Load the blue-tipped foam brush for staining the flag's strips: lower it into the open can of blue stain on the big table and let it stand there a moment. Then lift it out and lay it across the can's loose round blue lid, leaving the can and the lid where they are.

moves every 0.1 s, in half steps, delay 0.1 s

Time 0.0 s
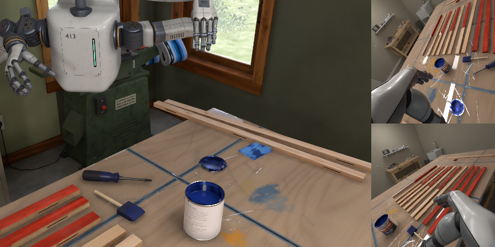C527 R396603503578557475471498404096t515488623i521606624m504606625r487607622l472604602e315623547 L508583547500600501494499600096t515512623i521394624m504394625r487393622l472396602e514583616

hold
Lm500502500
Li498500500m500519499r500511501l500502501
Li496500500m500544485r500542494l502524507
Li495500500m502555462r502563467l506554496
Lm502541456r503551448l507561468
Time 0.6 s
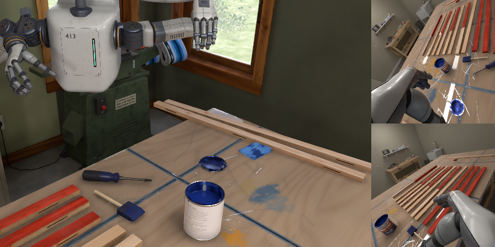C527 R396603503578557475471498404096t515488623i521606624m504606625r487607622l472604602e315623547 L508583547500600501494499600086t515512623i518395624m504428617r487423620l473411608e514583616

Li498500500m502517469l505539455
Lm501504487l501511465
Lm500501494l500499484
Lt500499500i500501500m500500496r500499495l500499494
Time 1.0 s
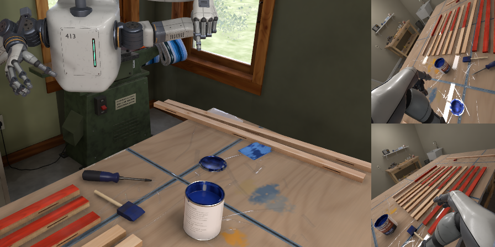C527 R396603503578557475471498404096t515488623i521606624m504606625r487607622l472604602e315623547 L508583547500600501494499600072t515512623i516395624m506456578r490461571l478462564e514583616

L495504496t500488501i500511501m500500497
L487510487500502497500t500486501i500512501
L476522473498506496500t500487499i500515495
L462534455498508493500t500489493i500514488
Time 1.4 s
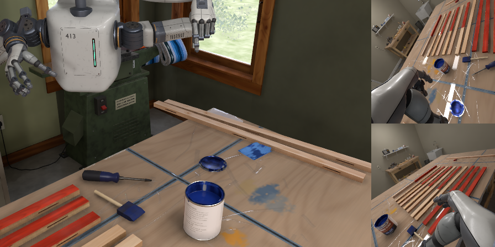C527 R396603503578557475471498404096t515488623i521606624m504606625r487607622l472604602e315623547 L506585545501600500495500600054t515500624i516406625m506456575r490460566l478461560e514584616

L452542442498510490500t500487485i500513483
L445548434496512489500t501489485i501510488
L444550426496512489500t501489489i501510494
L445550422496512489500t501490495i501510499
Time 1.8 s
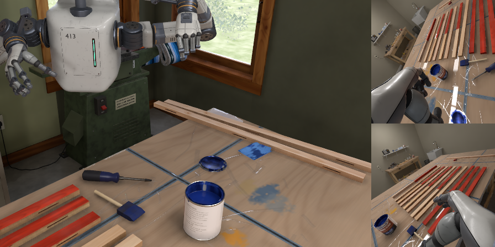C527 R396603503578557475471498404096t515488623i521606624m504606625r487607622l472604602e315623547 L495595532509600498503502600030t516485609i516424608m506456575r490460566l478461560e516585609

L449548420495512488500i501505500
L451550418495514488500t500497499i500504500
L448552418495514488500i500502500
L446558424497512487500
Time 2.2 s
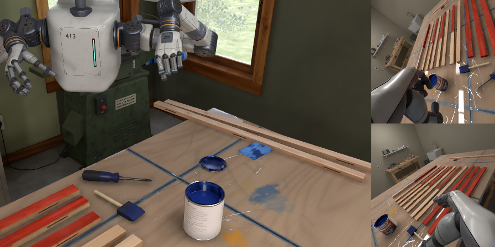C527 R396603503578557475471498404096t515488623i521606624m504606625r487607622l472604602e315622547 L484606514517598494514504599018t517477606i517432608m506456575r490460566l478461560e517594587

L444562433497512487500t501497500
L443566440495514488500t500499500i500503499l500500499
L443570450495514488500t501492498i502509496m500500497r500500498l501499498
L442574457496514486500t500497499i500504498m500500499r500500499l500500499
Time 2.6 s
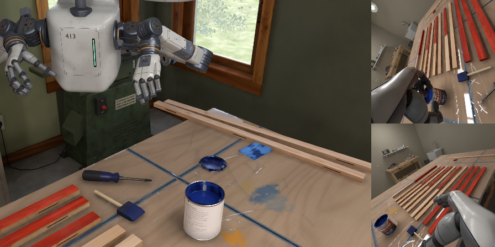C527 R396603503578557475471498404096t515488623i521606624m504606625r487607622l472604602e315622547 L472620500526596489524505597015t517475606i517434607m506456574r490460566l478461560e511604570

L441578462494516485500t501491498i501506498m500500497r500500497l500499498e472532464
L441582462494518485500t500502502i499494503m500500502r500500501l500500501
L445582460494518485500
L449582458496516483500
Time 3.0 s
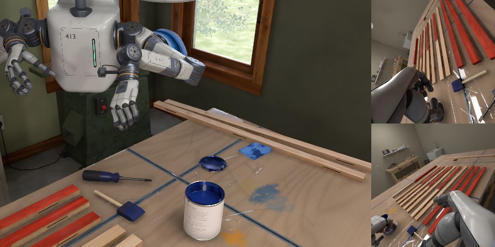C527 R396603503578557475471498404096t515488623i521606624m504606625r487607622l472604602e315623546 L459637491534592482537504593008t517470606i518437607m506457573r490460565l479461559e505612561

L450582457494518482500t500502500
L456582456494518482500
L462578458494518485500
L466574462496516486500
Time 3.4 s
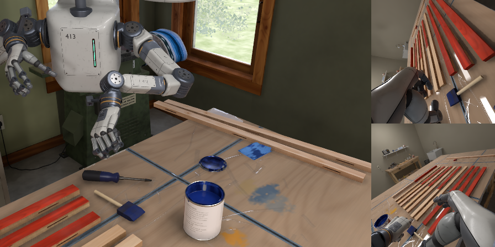C527 R396603503578557475471498404096t515488623i521606624m504606625r487607622l472604602e315623546 L448655481543586474550502587013t517473606i517433608m506456574r490460566l479461560e495621555

L477558471496512489500
L485540480496510492500
L493522489
hold
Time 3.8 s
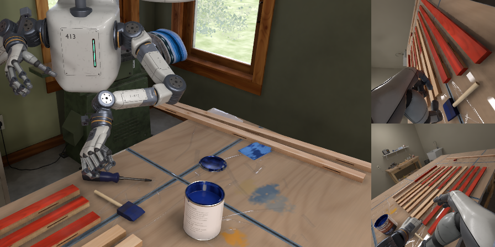C527 R396603503578557475471498404096t515488623i521606624m504606625r487607622l472604602e315623546 L443665476547582468557500582013t517473606i517433608m506456574r490460566l479461560e489626552

L503502500500500500500
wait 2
L500500500
L500502500
L499512502
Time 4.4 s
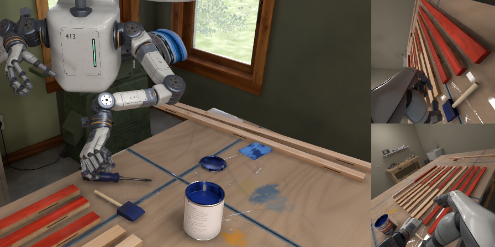C527 R396603503578557475471498404096t515488623i521606624m504606625r487607622l472604602e315623547 L443666475547582467557500582013t517473606i517433608m506456574r490460566l479461560e489626552

L500526503
L501544506500502500500
L501560506
L501568506
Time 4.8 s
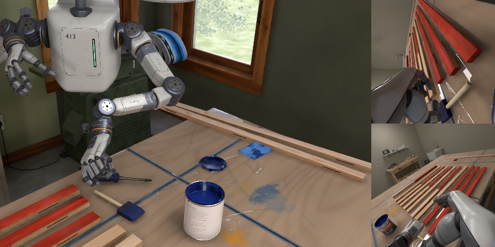C527 R396603503578557475471498404096t515488623i521606624m504606625r487607622l472604602e315623547 L443674476547582467558500581013t517473606i517433608m506456574r490460566l479461560e488629553

L501564506500502500500
L500554503e492514506
L500544500e492510504
L500532500e492510504
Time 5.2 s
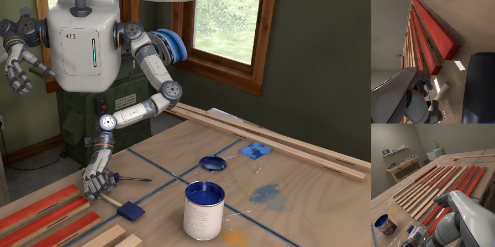C527 R396603503578557475471498404096t515488623i521606624m504606625r487607622l472604602e315623547 L443687477546582467559500581013t517473606i517433608m506456574r490460566l479461560e486633556

L499522502e495508503
L500514500
L499512502
L499512502501500498500
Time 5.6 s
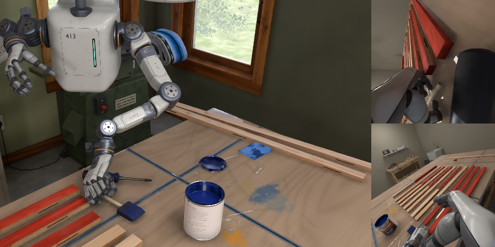C527 R396603503578557475471498404096t515488623i521606624m504606625r487607622l472604602e315623547 L443690477546582466559501581013t517473606i517433608m506456574r490460566l479461560e485635556

hold
hold
L499504504t501496501i501504501
L499498504
Lt501496500i501505500
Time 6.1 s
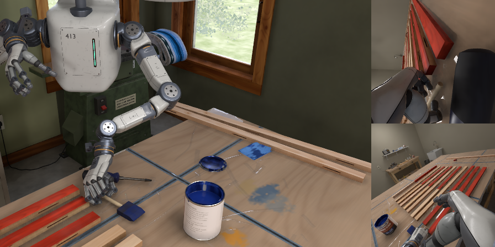C527 R396603503578557475471498404096t515488623i521606624m504606625r487607622l472604602e315623547 L443690477546582465559501581013t517473606i517433607m506456574r490460566l479461560e485635557

L500500500t500497500i500505500
L500500500i500505500
Lt500498500i501505500
Lt500498500i501505500
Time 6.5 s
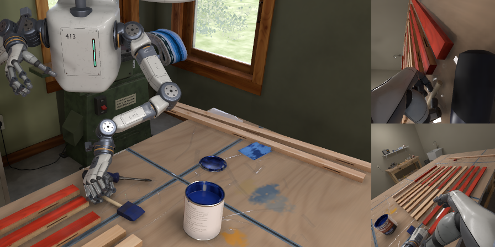C527 R396603503578557475471498404096t515488623i521606624m504606625r487607622l472604602e315623547 L443690477546582466559500581004t518468607i518440608m506457574r490460566l479461560e485635556

Lt500497500i501505500
Lt500501499i500501499
Lt500498498i500503498m500500499r500500499l500500499
Lt501494496i501505496m500500497r500500497l500500497
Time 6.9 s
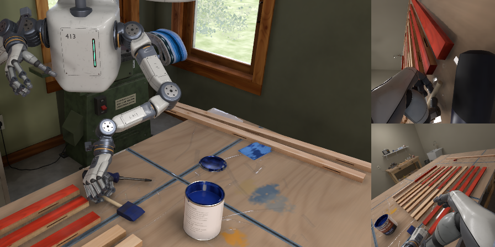C527 R396603503578557475471498404096t515488623i521606624m504606625r487607622l472604602e315623547 L443690477546582466559500581002t517467607i519444609m506457574r490460566l479461560e485635556

Lt501495498i501504498l501500497
Lt500497499m500500497r500500497
Li500503499m500500497r500500497l501499498
L498494499503500505500m500500497l500500498
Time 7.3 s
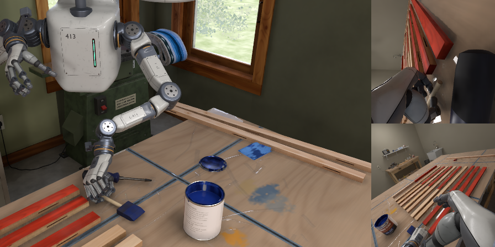C527 R396603503578557475471498404096t515488623i521606624m504606625r487607622l472604602e315623547 L443690477547582466559500581000t518466606i519444607m506456571r490460563l479461557e485635556

L500486497507498511500m500500497r500500497l500500498
L499474492507494516500m500500497l500500498
L496464486508488525500
L494460482507484529500m500499498r500499498l500499499
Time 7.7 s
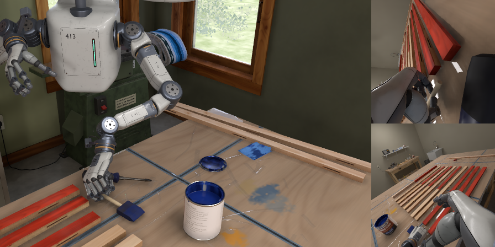C527 R396603503578557475471498404096t515488623i521606624m504606625r487607622l472604602e315623547 L443687477541586470557501582001t517466606i519444608m506456567r490460560l479460554e486633556

L495464481506482528500
L498464477504478527500
L499464476501476527500i501504498m500500499r499499499l500499499
L500466474498474527500
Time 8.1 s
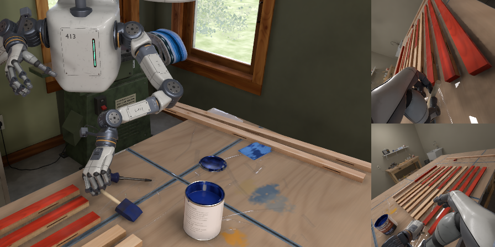C527 R396603503578557475471498404096t515488623i521606624m504606625r487607622l472604602e315623547 L441679473525595480543508590001t517466606i519444608m506455566r490459558l479459553e486631554

L502468473497474526500
L503470474497474523500
L506470474495472522500
L509470474493470521500
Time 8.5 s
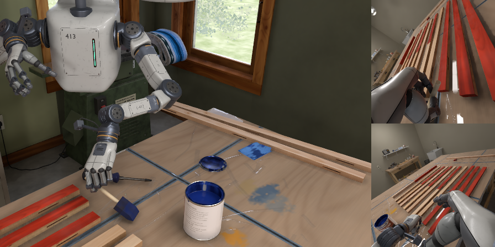C527 R396603503578557475471498404096t515488623i521606624m504606625r487607622l472604602e315623547 L441672467510598482522516596001t517466606i519444608m506456565r490458557l478459552e484631552

L507472475493472521500e491498492
L509472476492470519500
L511474478490470518500
L510478482492472516500
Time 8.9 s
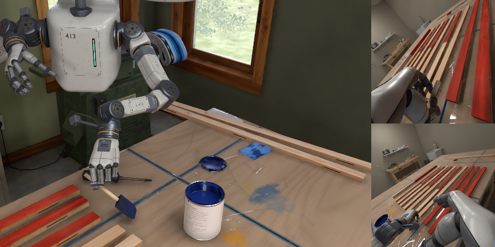C527 R396603503578557475471498404096t515488623i521606624m504606625r487607622l472604602e315622547 L442665461499598478497522597001t517466606i519444608m506456565r490458557l478459552e482631551

L507482485494478511500
L505490491496488505500
hold
hold
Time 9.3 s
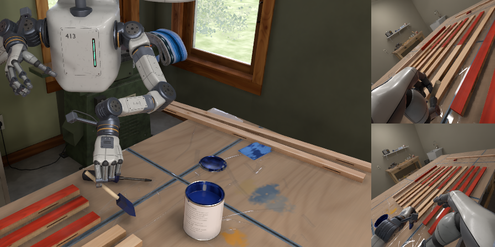C527 R396603503578557475471498404096t515488623i521606624m504606625r487607622l472604602e315623547 L444662458494596473480526595001t517466606i519444608m506456565r490458557l478459552e480632550

L500500500500500500500
L500498500
L506490499499498502500
L516476500498496506500
L530456498497494510500
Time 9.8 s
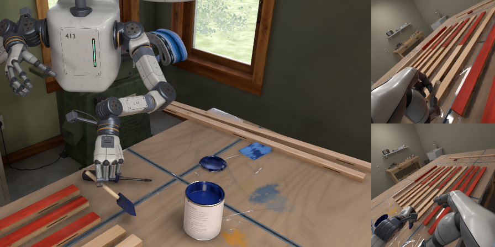C527 R396603503578557475471498404096t515488623i521606624m504606625r487607622l472604602e315623547 L444661457494596472478526594001t517466606i519444608m506456565r490458557l478459552e480632550

L541440497496492515500
L552426496496490517500
L562420497493486521500
L568420496492486522500e536470509
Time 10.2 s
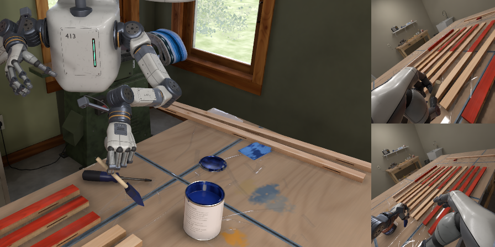C527 R396603503578557475471498404096t515488623i521606624m504606625r487607622l472604602e315623547 L451650457487594469471526592001t517466606i519444608m506456565r490458557l478459552e485628551

L572426497494486523500
L578430497494484526500
L582438495492482529500
L586448493490480528500
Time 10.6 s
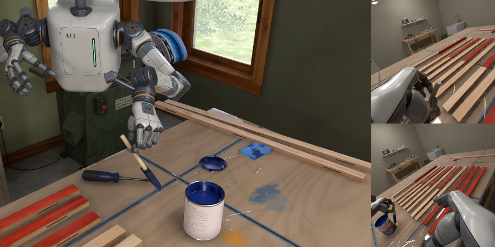C527 R396603503578557475471498404096t515488623i521606624m504606625r487607622l472604602e315622547 L468631455473588462455523586001t517466606i519444608m506456565r490458557l478459552e493622553

L589458493490480528500
L593470494490480531500
L593482494490480531500
L593492494490480531500
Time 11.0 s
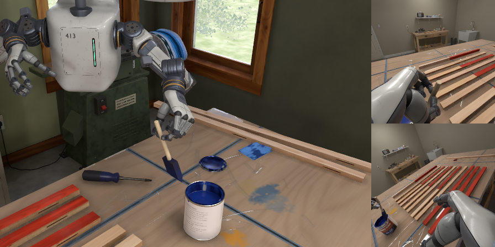C527 R396603503578557475471498404096t515488623i521606624m504606625r487607622l472604602e315622547 L488621453461578451438517576001t517466606i519444608m506456565r490458557l478459552e497620556

L592500492490480531500
L583508493492480529500
L572510494493484525500t501497499r500499500
L552510496494488516500
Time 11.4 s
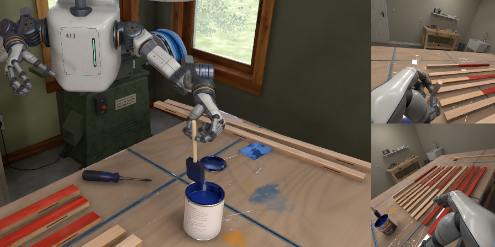C527 R396603503578557475471498404096t515488623i521606624m504606625r487607622l472604602e315622547 L507620451453564439424505565001t517466606i519444608m506456565r490458557l478459552e499619557

L533508498497492510500
L514504499
L504500498499498502500
hold
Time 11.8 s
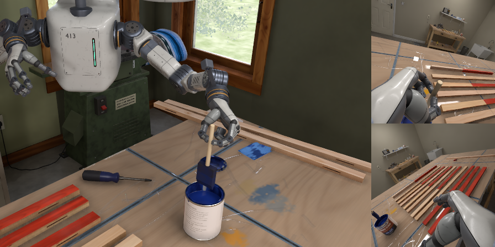C527 R396603503578557475471498404096t515488623i521606624m504606625r487607622l472604602e315622547 L515622450451557435420500560001t518466606i519444608m506456565r490458557l478459552e499618557

hold
L499508502
L500518503e505506509
L503536503e505510509
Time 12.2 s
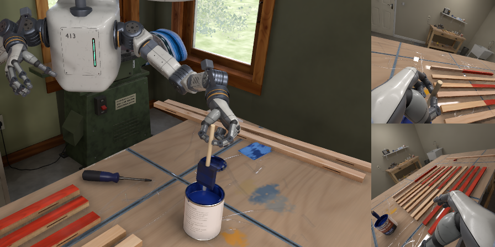C527 R396603503578557475471498404096t515488623i521606624m504606625r487607622l472604602e315622547 L515622450451557434420500560001t518466606i519444608m506456565r490458557l478459552e498619557

L504556501
L502570501
L500574500
L500572500
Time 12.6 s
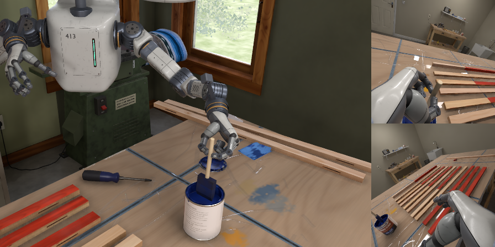C527 R396603503578557475471498404096t515488623i521606624m504606625r487607622l472604602e315623547 L516633451451557434420500560001t518466606i519444608m506456565r490458557l478459552e498623560

L500566500
L500556500
L500546500
L501532498
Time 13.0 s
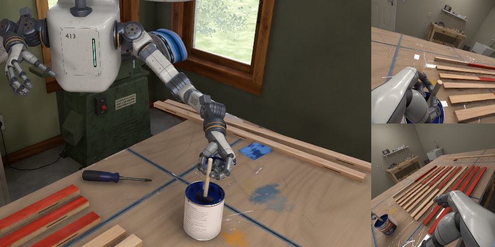C527 R396603503578557475471498404096t515488623i521606624m504606625r487607622l472604602e315623547 L516648451451557434420500560001t518466606i519444608m506456565r490458557l478459552e496627560

L501520498
L500510500
hold
hold
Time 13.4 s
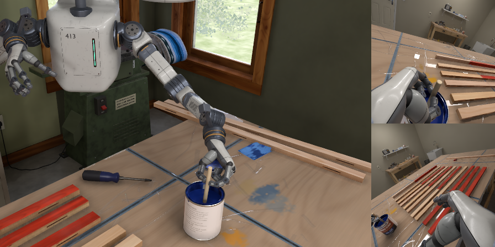C527 R396603503578557475471498404096t515488623i521606624m504606625r487607622l472604602e315623547 L516653451451557434420500560001t518466606i519444608m506456565r490458557l478459552e494628560

hold
hold
hold
hold
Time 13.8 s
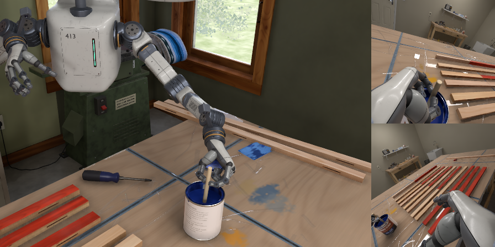C527 R396603503578557475471498404096t515488623i521606624m504606625r487607622l472604602e315623547 L516653451451557434420500560001t518466606i519444608m506456565r490458557l478459552e494628560

hold
hold
hold
hold
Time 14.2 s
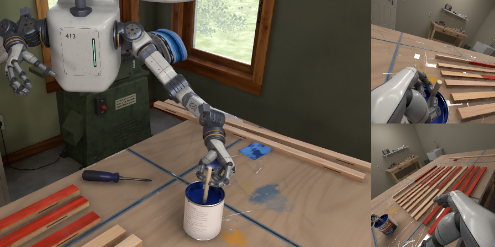C527 R396603503578557475471498404096t515488623i521606624m504606625r487607622l472604602e315623547 L516653451451557434420500560001t518466606i519444608m506456565r490458557l478459552e494628560

hold
hold
hold
hold
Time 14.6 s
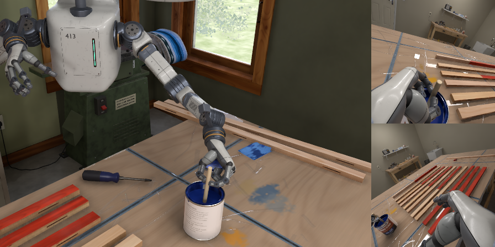C527 R396603503578557475471498404096t515488623i521606624m504606625r487607622l472604602e315623547 L516653451451557434420500560001t518466606i519444608m506456565r490458557l478459552e494628560

L498492499501500498500
L496480499501502496500
L491464498502504491500
L484456497505506488500
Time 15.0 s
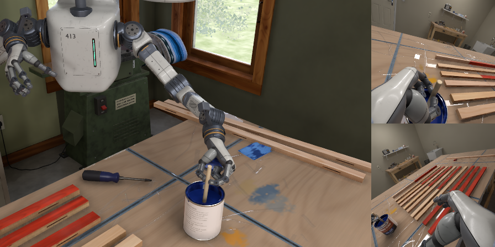C527 R396603503578557475471498404096t515488623i521606624m504606625r487607622l472604602e315623547 L516651451451558435420501560001t518466606i519444608m506456565r490458557l478459552e495628560

L478452495507508482500
L474456494509510476500
L469468493511512470500i500505498
L468484492513514469500i500504498
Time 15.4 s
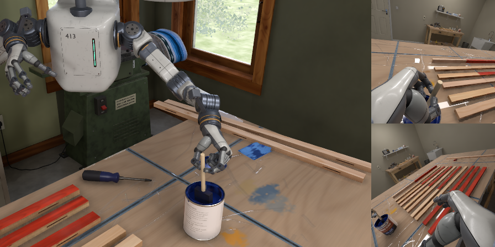C527 R396603503578557475471498404096t515488623i521606624m504606625r487607622l472604602e315623547 L511641450456567441424508565001t518466606i519444608m506456565r490458557l478459552e496625559

L469498493513516469500
L471506494513516469500t500497499
L474512494511514468500
L475516495511514468500
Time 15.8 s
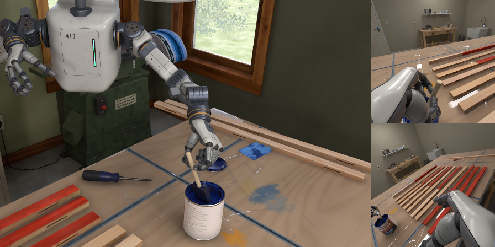C527 R396603503578557475471498404096t515488623i521606624m504606625r487607622l472604602e315623547 L505640449468582452436519574001t518466606i519444608m506456565r490458557l478459552e496622556

L477518497511514468500
L480520499513514469500
L482522500513514469500
L484524500511514468500
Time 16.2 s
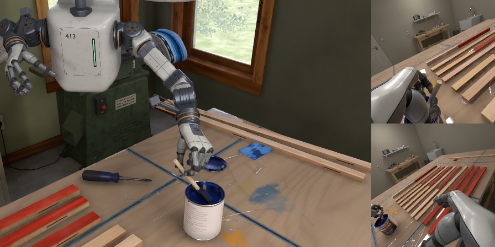C527 R396603503578557475471498404096t515488623i521606624m504606625r487607622l472604602e315623547 L501645449485591462450526583001t518466606i519444608m506456565r490458557l478459552e494621554

L486526501513514469500
L487526503511514470500
L489526504511514470500
L489526504510512475500
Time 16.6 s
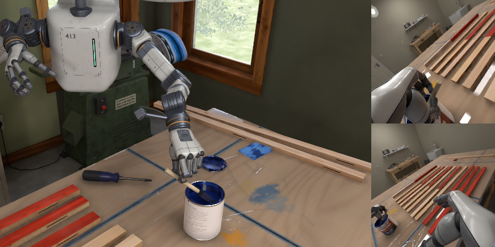C527 R396603503578557475471498404096t515488623i521606624m504606625r487607622l472604602e315623547 L498650449502596470464528589001t518466606i519444608m506456565r490458557l478459552e492622552

L493518502507508482500
L496512502505506488500
hold
L500502500
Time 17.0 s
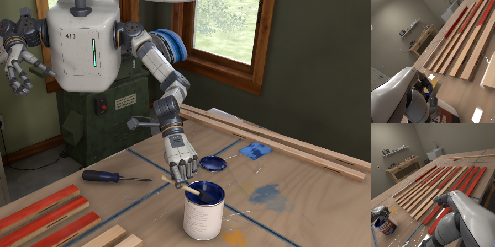C527 R396603503578557475471498404096t515488623i521606624m504606625r487607622l472604602e315623547 L497655450517596476477527593001t518466606i519444608m506456565r490458557l478459552e491622552

hold
hold
Lt500498499i501503498
Lt500499500i500501500
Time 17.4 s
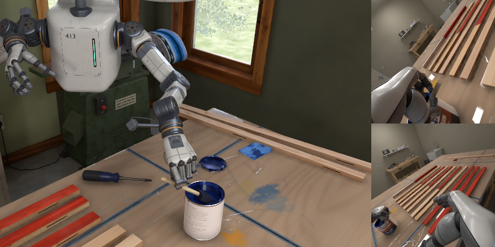C527 R396603503578557475471498404096t515488623i521606624m504606625r487607622l472604602e315623547 L497655450517596476477527593001t518466606i519444608m506456565r490458557l478459552e491622552

Lt500501500i500499500
Lt500504501i499497500
Lt500506501i499495500
Lt499510500i498488499m500501503r500502503l500501502
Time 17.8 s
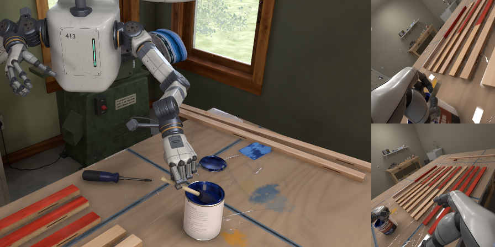C527 R396603503578557475471498404096t515488623i521606624m504606625r487607622l472604602e315623547 L497655450517596476477527593004t518468607i518443608m506456565r490458557l478459552e491622552

Lt500505500i499491500m500500506r500502504l501503503
Lt500501499m500501507r500501503l501502504
Lm500500506r500500502l500500502
Lr500500502l500500502
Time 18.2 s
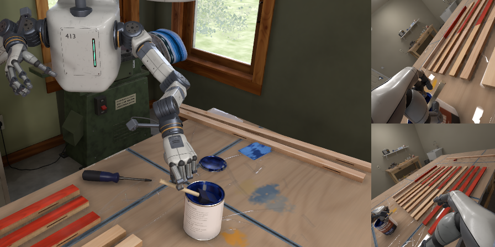C527 R396603503578557475471498404096t515488623i521606624m504606625r487607622l472604602e315623547 L497655450517596476477527593016t517475607i517432608m506456570r490460561l479461555e491622552

Lr500500502l500500502
Lm500500501r500500502
Lr500500502l500500502
Lr500500502
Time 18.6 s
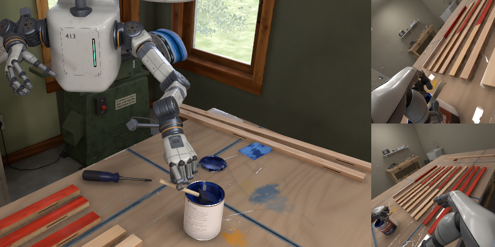C527 R396603503578557475471498404096t515488623i521606624m504606625r487607622l472604602e315623547 L497655450517596476477527593015t518474606i517432608m506456574r490459563l478461558e491622552

Lr500500502
Ll501500501
hold
hold
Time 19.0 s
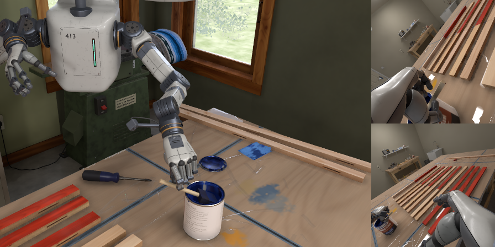C527 R396603503578557475471498404096t515488623i521606624m504606625r487607622l472604602e315623547 L497655450517596476477527593014t518474606i517432608m506457574r490459566l479461560e491622552

L497504500t500495500i501505500
L496508502
Li501506500
L500502500
L500500500t500499500
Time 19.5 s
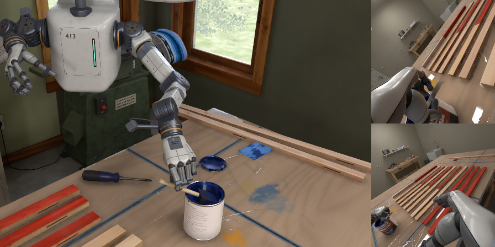C527 R396603503578557475471498404096t515488623i521606624m504606625r487607622l472604602e315623547 L496656451517596476477527593008t518469606i518437608m506457574r490459566l479461560e491623552

Lt500498500
Lt500500499i500503499
Lt500499500i499500500
Lt500496500i500505500
Li501505500
Lt500496500
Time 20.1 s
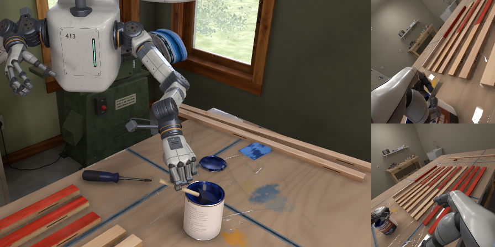C527 R396603503578557475471498404096t515488623i521606624m504606625r487607622l472604602e315623547 L496656451517596476477527593003t518467606i518440608m507457574r490459566l479461560e491623552

Lt500501499i500501499
Lt500497497i500504497m500500498r500500498l500500499
Lt501494496i501507496m500500497r500500497l500500497
Lt501493496i501507496m500500497l501500497
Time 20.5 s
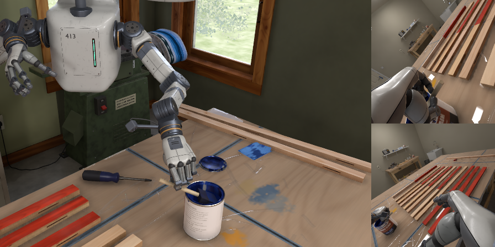C527 R396603503578557475471498404096t515488623i521606624m504606625r487607622l472604602e315623547 L496656451517596476477527593001t517466606i518443608m507456574r490459566l479461559e491623552

Lt501492497i502508496m500500497r500500497
Lm500500497r500500497l501499498
Lm500500497l500500498
Lm500500497r500500497l500500498
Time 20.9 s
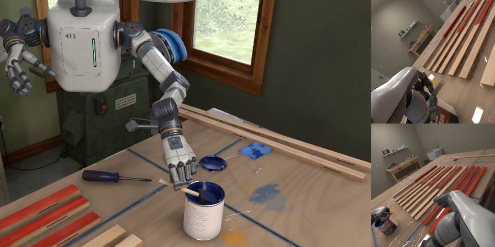C527 R396603503578557475471498404096t515488623i521606624m504606625r487607622l472604602e315623547 L496656451517596476477527593000t518465606i520443608m507456569r490459561l479460556e491623552

Lm500500497l500500498
hold
Lm500500497r500499497l500499498
hold
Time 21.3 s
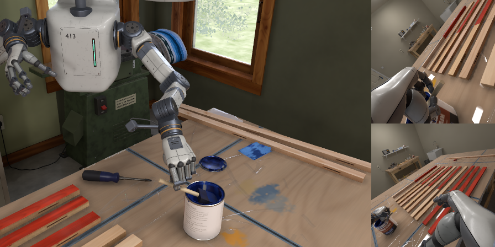C527 R396603503578557475471498404096t515488623i521606624m504606625r487607622l472604602e315623547 L496656451517596476477527593000t518465606i520443608m507456566r490460559l479460553e491623552

L500496500500500503500
L500490500499500507500t501492496m500499499r500499499l500499499
L503482500497500516500
L503474500497500523500e515484504
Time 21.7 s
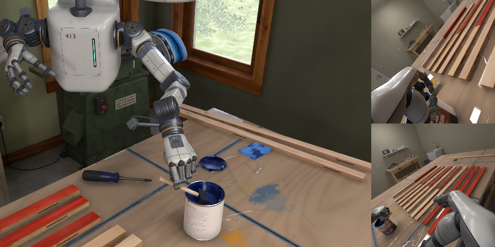C527 R396603503578557475471498404096t515488623i521606624m504606625r487607622l472604602e315623547 L496655451515596476476527593000t518465606i520444608m507456564r490459557l478459552e491622552

L502462501497500523500m500499499r499499499l500499499
L496454502498502522500
L489446501499502514500
L484446507499504504500
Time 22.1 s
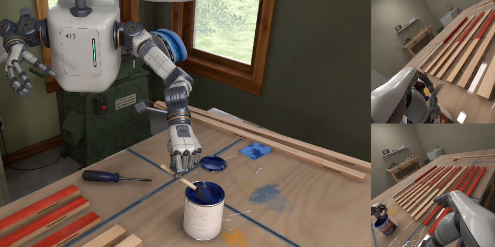C527 R396603503578557475471498404096t515488623i521606624m504606625r487607622l472604602e315623547 L496647451498596474472525593001t518465606i520443608m507455563r490457556l478458551e494619552

L485448521501504493500
L488458540503504487500
L496478561504506483500
L507498580502508478500
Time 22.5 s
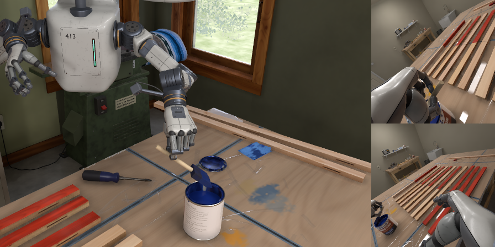C527 R396603503578557475471498404096t515488623i521606624m504606625r487607622l472604602e315623547 L493635457502597474476525594001t518465606i520443608m507455562r490457556l478458551e497616554

L513514591503508477500
L516526594503508477500
L518536595503508477500
L519544593505508478500
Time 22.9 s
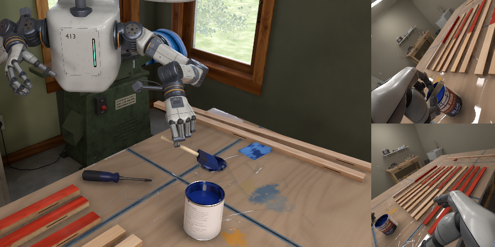C527 R396603503578557475471498404096t515488623i521606624m504606625r487607622l472604602e315623547 L496639477517595475487527595001t518465606i520443608m507455562r490457556l478458551e508617571

L522550590505508478500e537442587
L521552587505508478500
L520552586505508478500
L520552586504508480500
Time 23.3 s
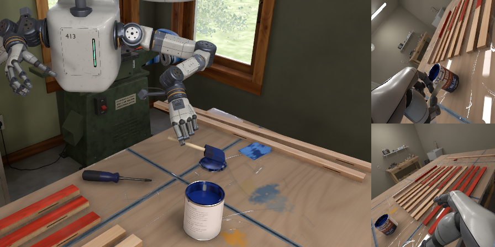C527 R396603503578557475471498404096t515488623i521606624m504606625r487607622l472604602e315623547 L501649497531592476497526597001t518465606i520443608m507455562r490457556l478458551e516605591

L521554587504508480500
L520552586504508480500
L523552586504506480500
L524552584502506478500
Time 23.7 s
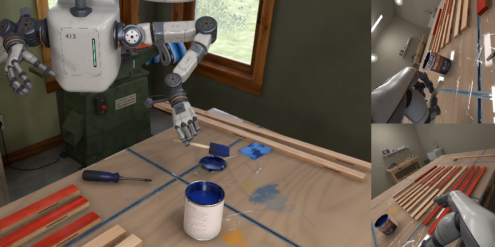C527 R396603503578557475471498404096t515488623i521606624m504606625r487607622l472604602e315623547 L506661517544587476507523597001t518465606i520443608m507455562r490457556l478458551e517585598

L519548578502506481500
L515540564503506484500
L512528546502504488500
L507518529501502493500
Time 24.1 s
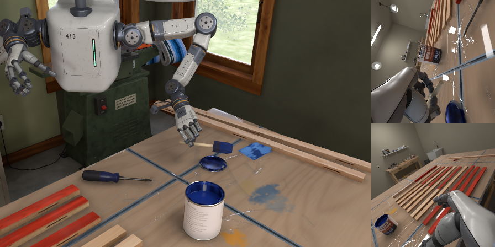C527 R396603503578557475471498404096t515488623i521606624m504606625r487607622l472604602e315623547 L510669532553581476514520597001t518465606i520443608m507455562r490457556l478458551e517581599

L504508514
L503502503501500498500t502492496
hold
hold
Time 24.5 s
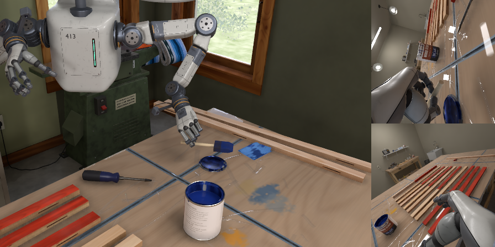C527 R396603503578557475471498404096t515488623i521606624m504606625r487607622l472604602e315623547 L511672536556579475515519597001t518465606i520444608m507455562r490457556l478458551e517582599

L499508502
L499518502
L500534503
L502546504
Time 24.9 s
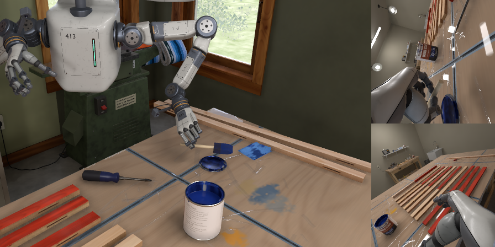C527 R396603503578557475471498404096t515488623i521606624m504606625r487607622l472604602e315623547 L511674536556579476515519597001t519465606i520444608m507455562r490457556l478458551e517584599

L502552504
L500548503
L499536502
L499526502
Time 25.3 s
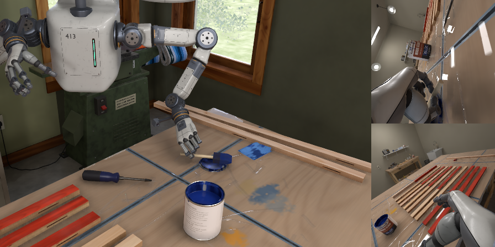C527 R396603503578557475471498404096t515488623i521606624m504606625r487607622l472604602e315623547 L511685537556579475515519597001t519465606i520444608m507455562r490457556l478458551e518594599

L499516502
L500508500
hold
hold
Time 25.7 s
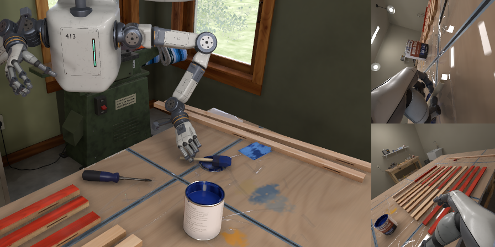C527 R396603503578557475471498404096t515488623i521606624m504606625r487607622l472604602e315623547 L511688537556579475516519597001t519465606i520444608m507455562r490457556l478458551e517598599

L500500500
hold
Lt501494497i500506497
L500502500t501498499i500502499
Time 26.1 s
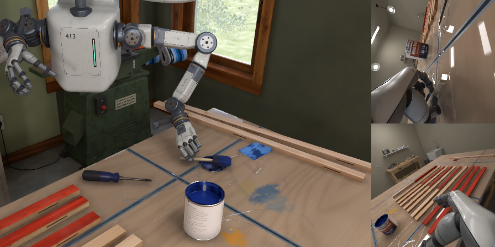C527 R396603503578557475471498404096t515488623i521606624m504606625r487607622l472604602e315623547 L511688537556579475516519597001t519465606i520444608m507455562r490457556l478458551e517598599

Lt500501500i500499500
Lt500504501i500497500
Lt500506501i500495500
Lt498516500i498482499m500501505r500500503l501502503
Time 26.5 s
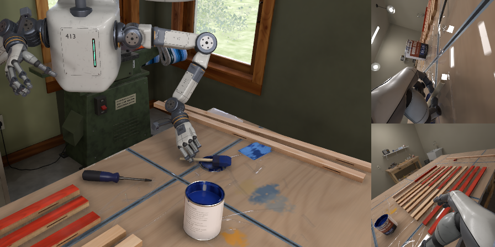C527 R396603503578557475471498404096t515488623i521606624m504606625r487607622l472604602e315623547 L511688537556579475516519597003t519466606i519442608m507455562r490457556l478458551e517598599

L500498500t497517506i497474509m500501506r500501504l501503505
L500492500t498521514i497469517m500500506r500502507l501502506
L500484500t498530515i498469513m500500506r500501504
L502472501t499533508m500501505r500499503l500500504
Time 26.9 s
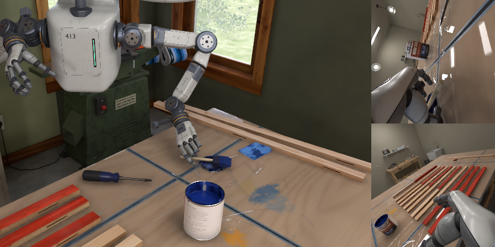C527 R396603503578557475471498404096t515488623i521606624m504606625r487607622l472604602e315623547 L511687537556579475516519597034t516483613i516414619m507456568r490459560l479461555e517597599

L506462499t502529500m500501504r500500502l500500502
L512442489t502511498r500500502l500500502
L517426483t501500500
L519424480t500496502m500500501r500500501
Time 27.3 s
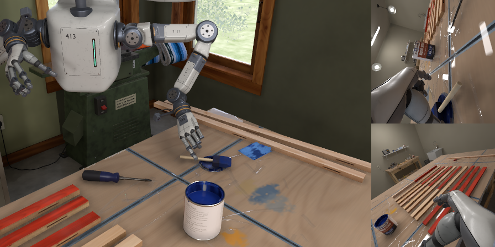C527 R396603503578557475471498404096t515488623i521606624m504606625r487607622l472604602e315623547 L513676535556579476515519597076t515516621i516395624m507456573r490459564l478461559e517588599

L522430479r500501501
L517450483
L510468488r500501501
hold
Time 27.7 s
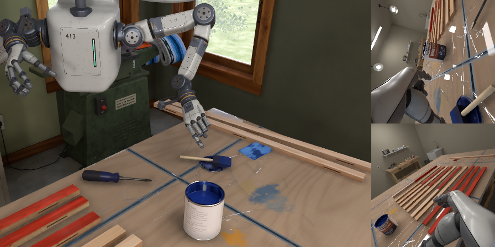C527 R396603503578557475471498404096t515488623i521606624m504606625r487607622l472604602e315623547 L517663531556579476515519597072t515512623i516395624m507456574r490460565l478461559e515574600

L503496500
hold
hold
hold
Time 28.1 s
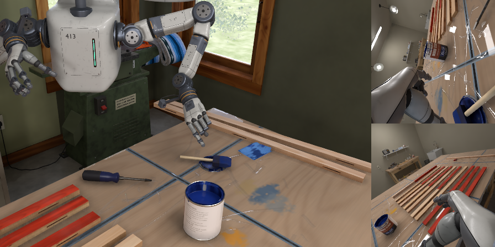C527 R396603503578557475471498404096t515488623i521606624m504606625r487607622l472604602e315623547 L518662531556579476515519597072t515512623i516395624m507456574r490460566l478461559e514572601

hold
hold
hold
hold
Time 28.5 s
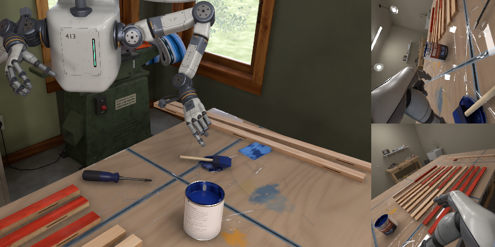C527 R396603503578557475471498404096t515488623i521606624m504606625r487607622l472604602e315623547 L518662531556579476515519597072t515512623i516395624m507456574r490460566l478461559e514572601

hold
hold
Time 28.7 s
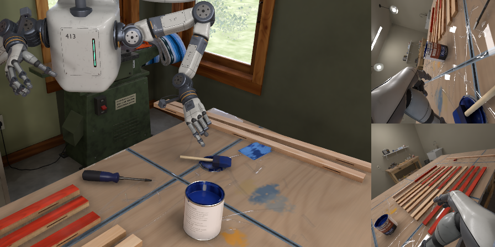C527 R396603503578557475471498404096t515488623i521606624m504606625r487607622l472604602e315623547 L518662531556579476515519597072t515512623i516395624m507456574r490460566l478461559e514572601

hold
hold
hold
hold
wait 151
done
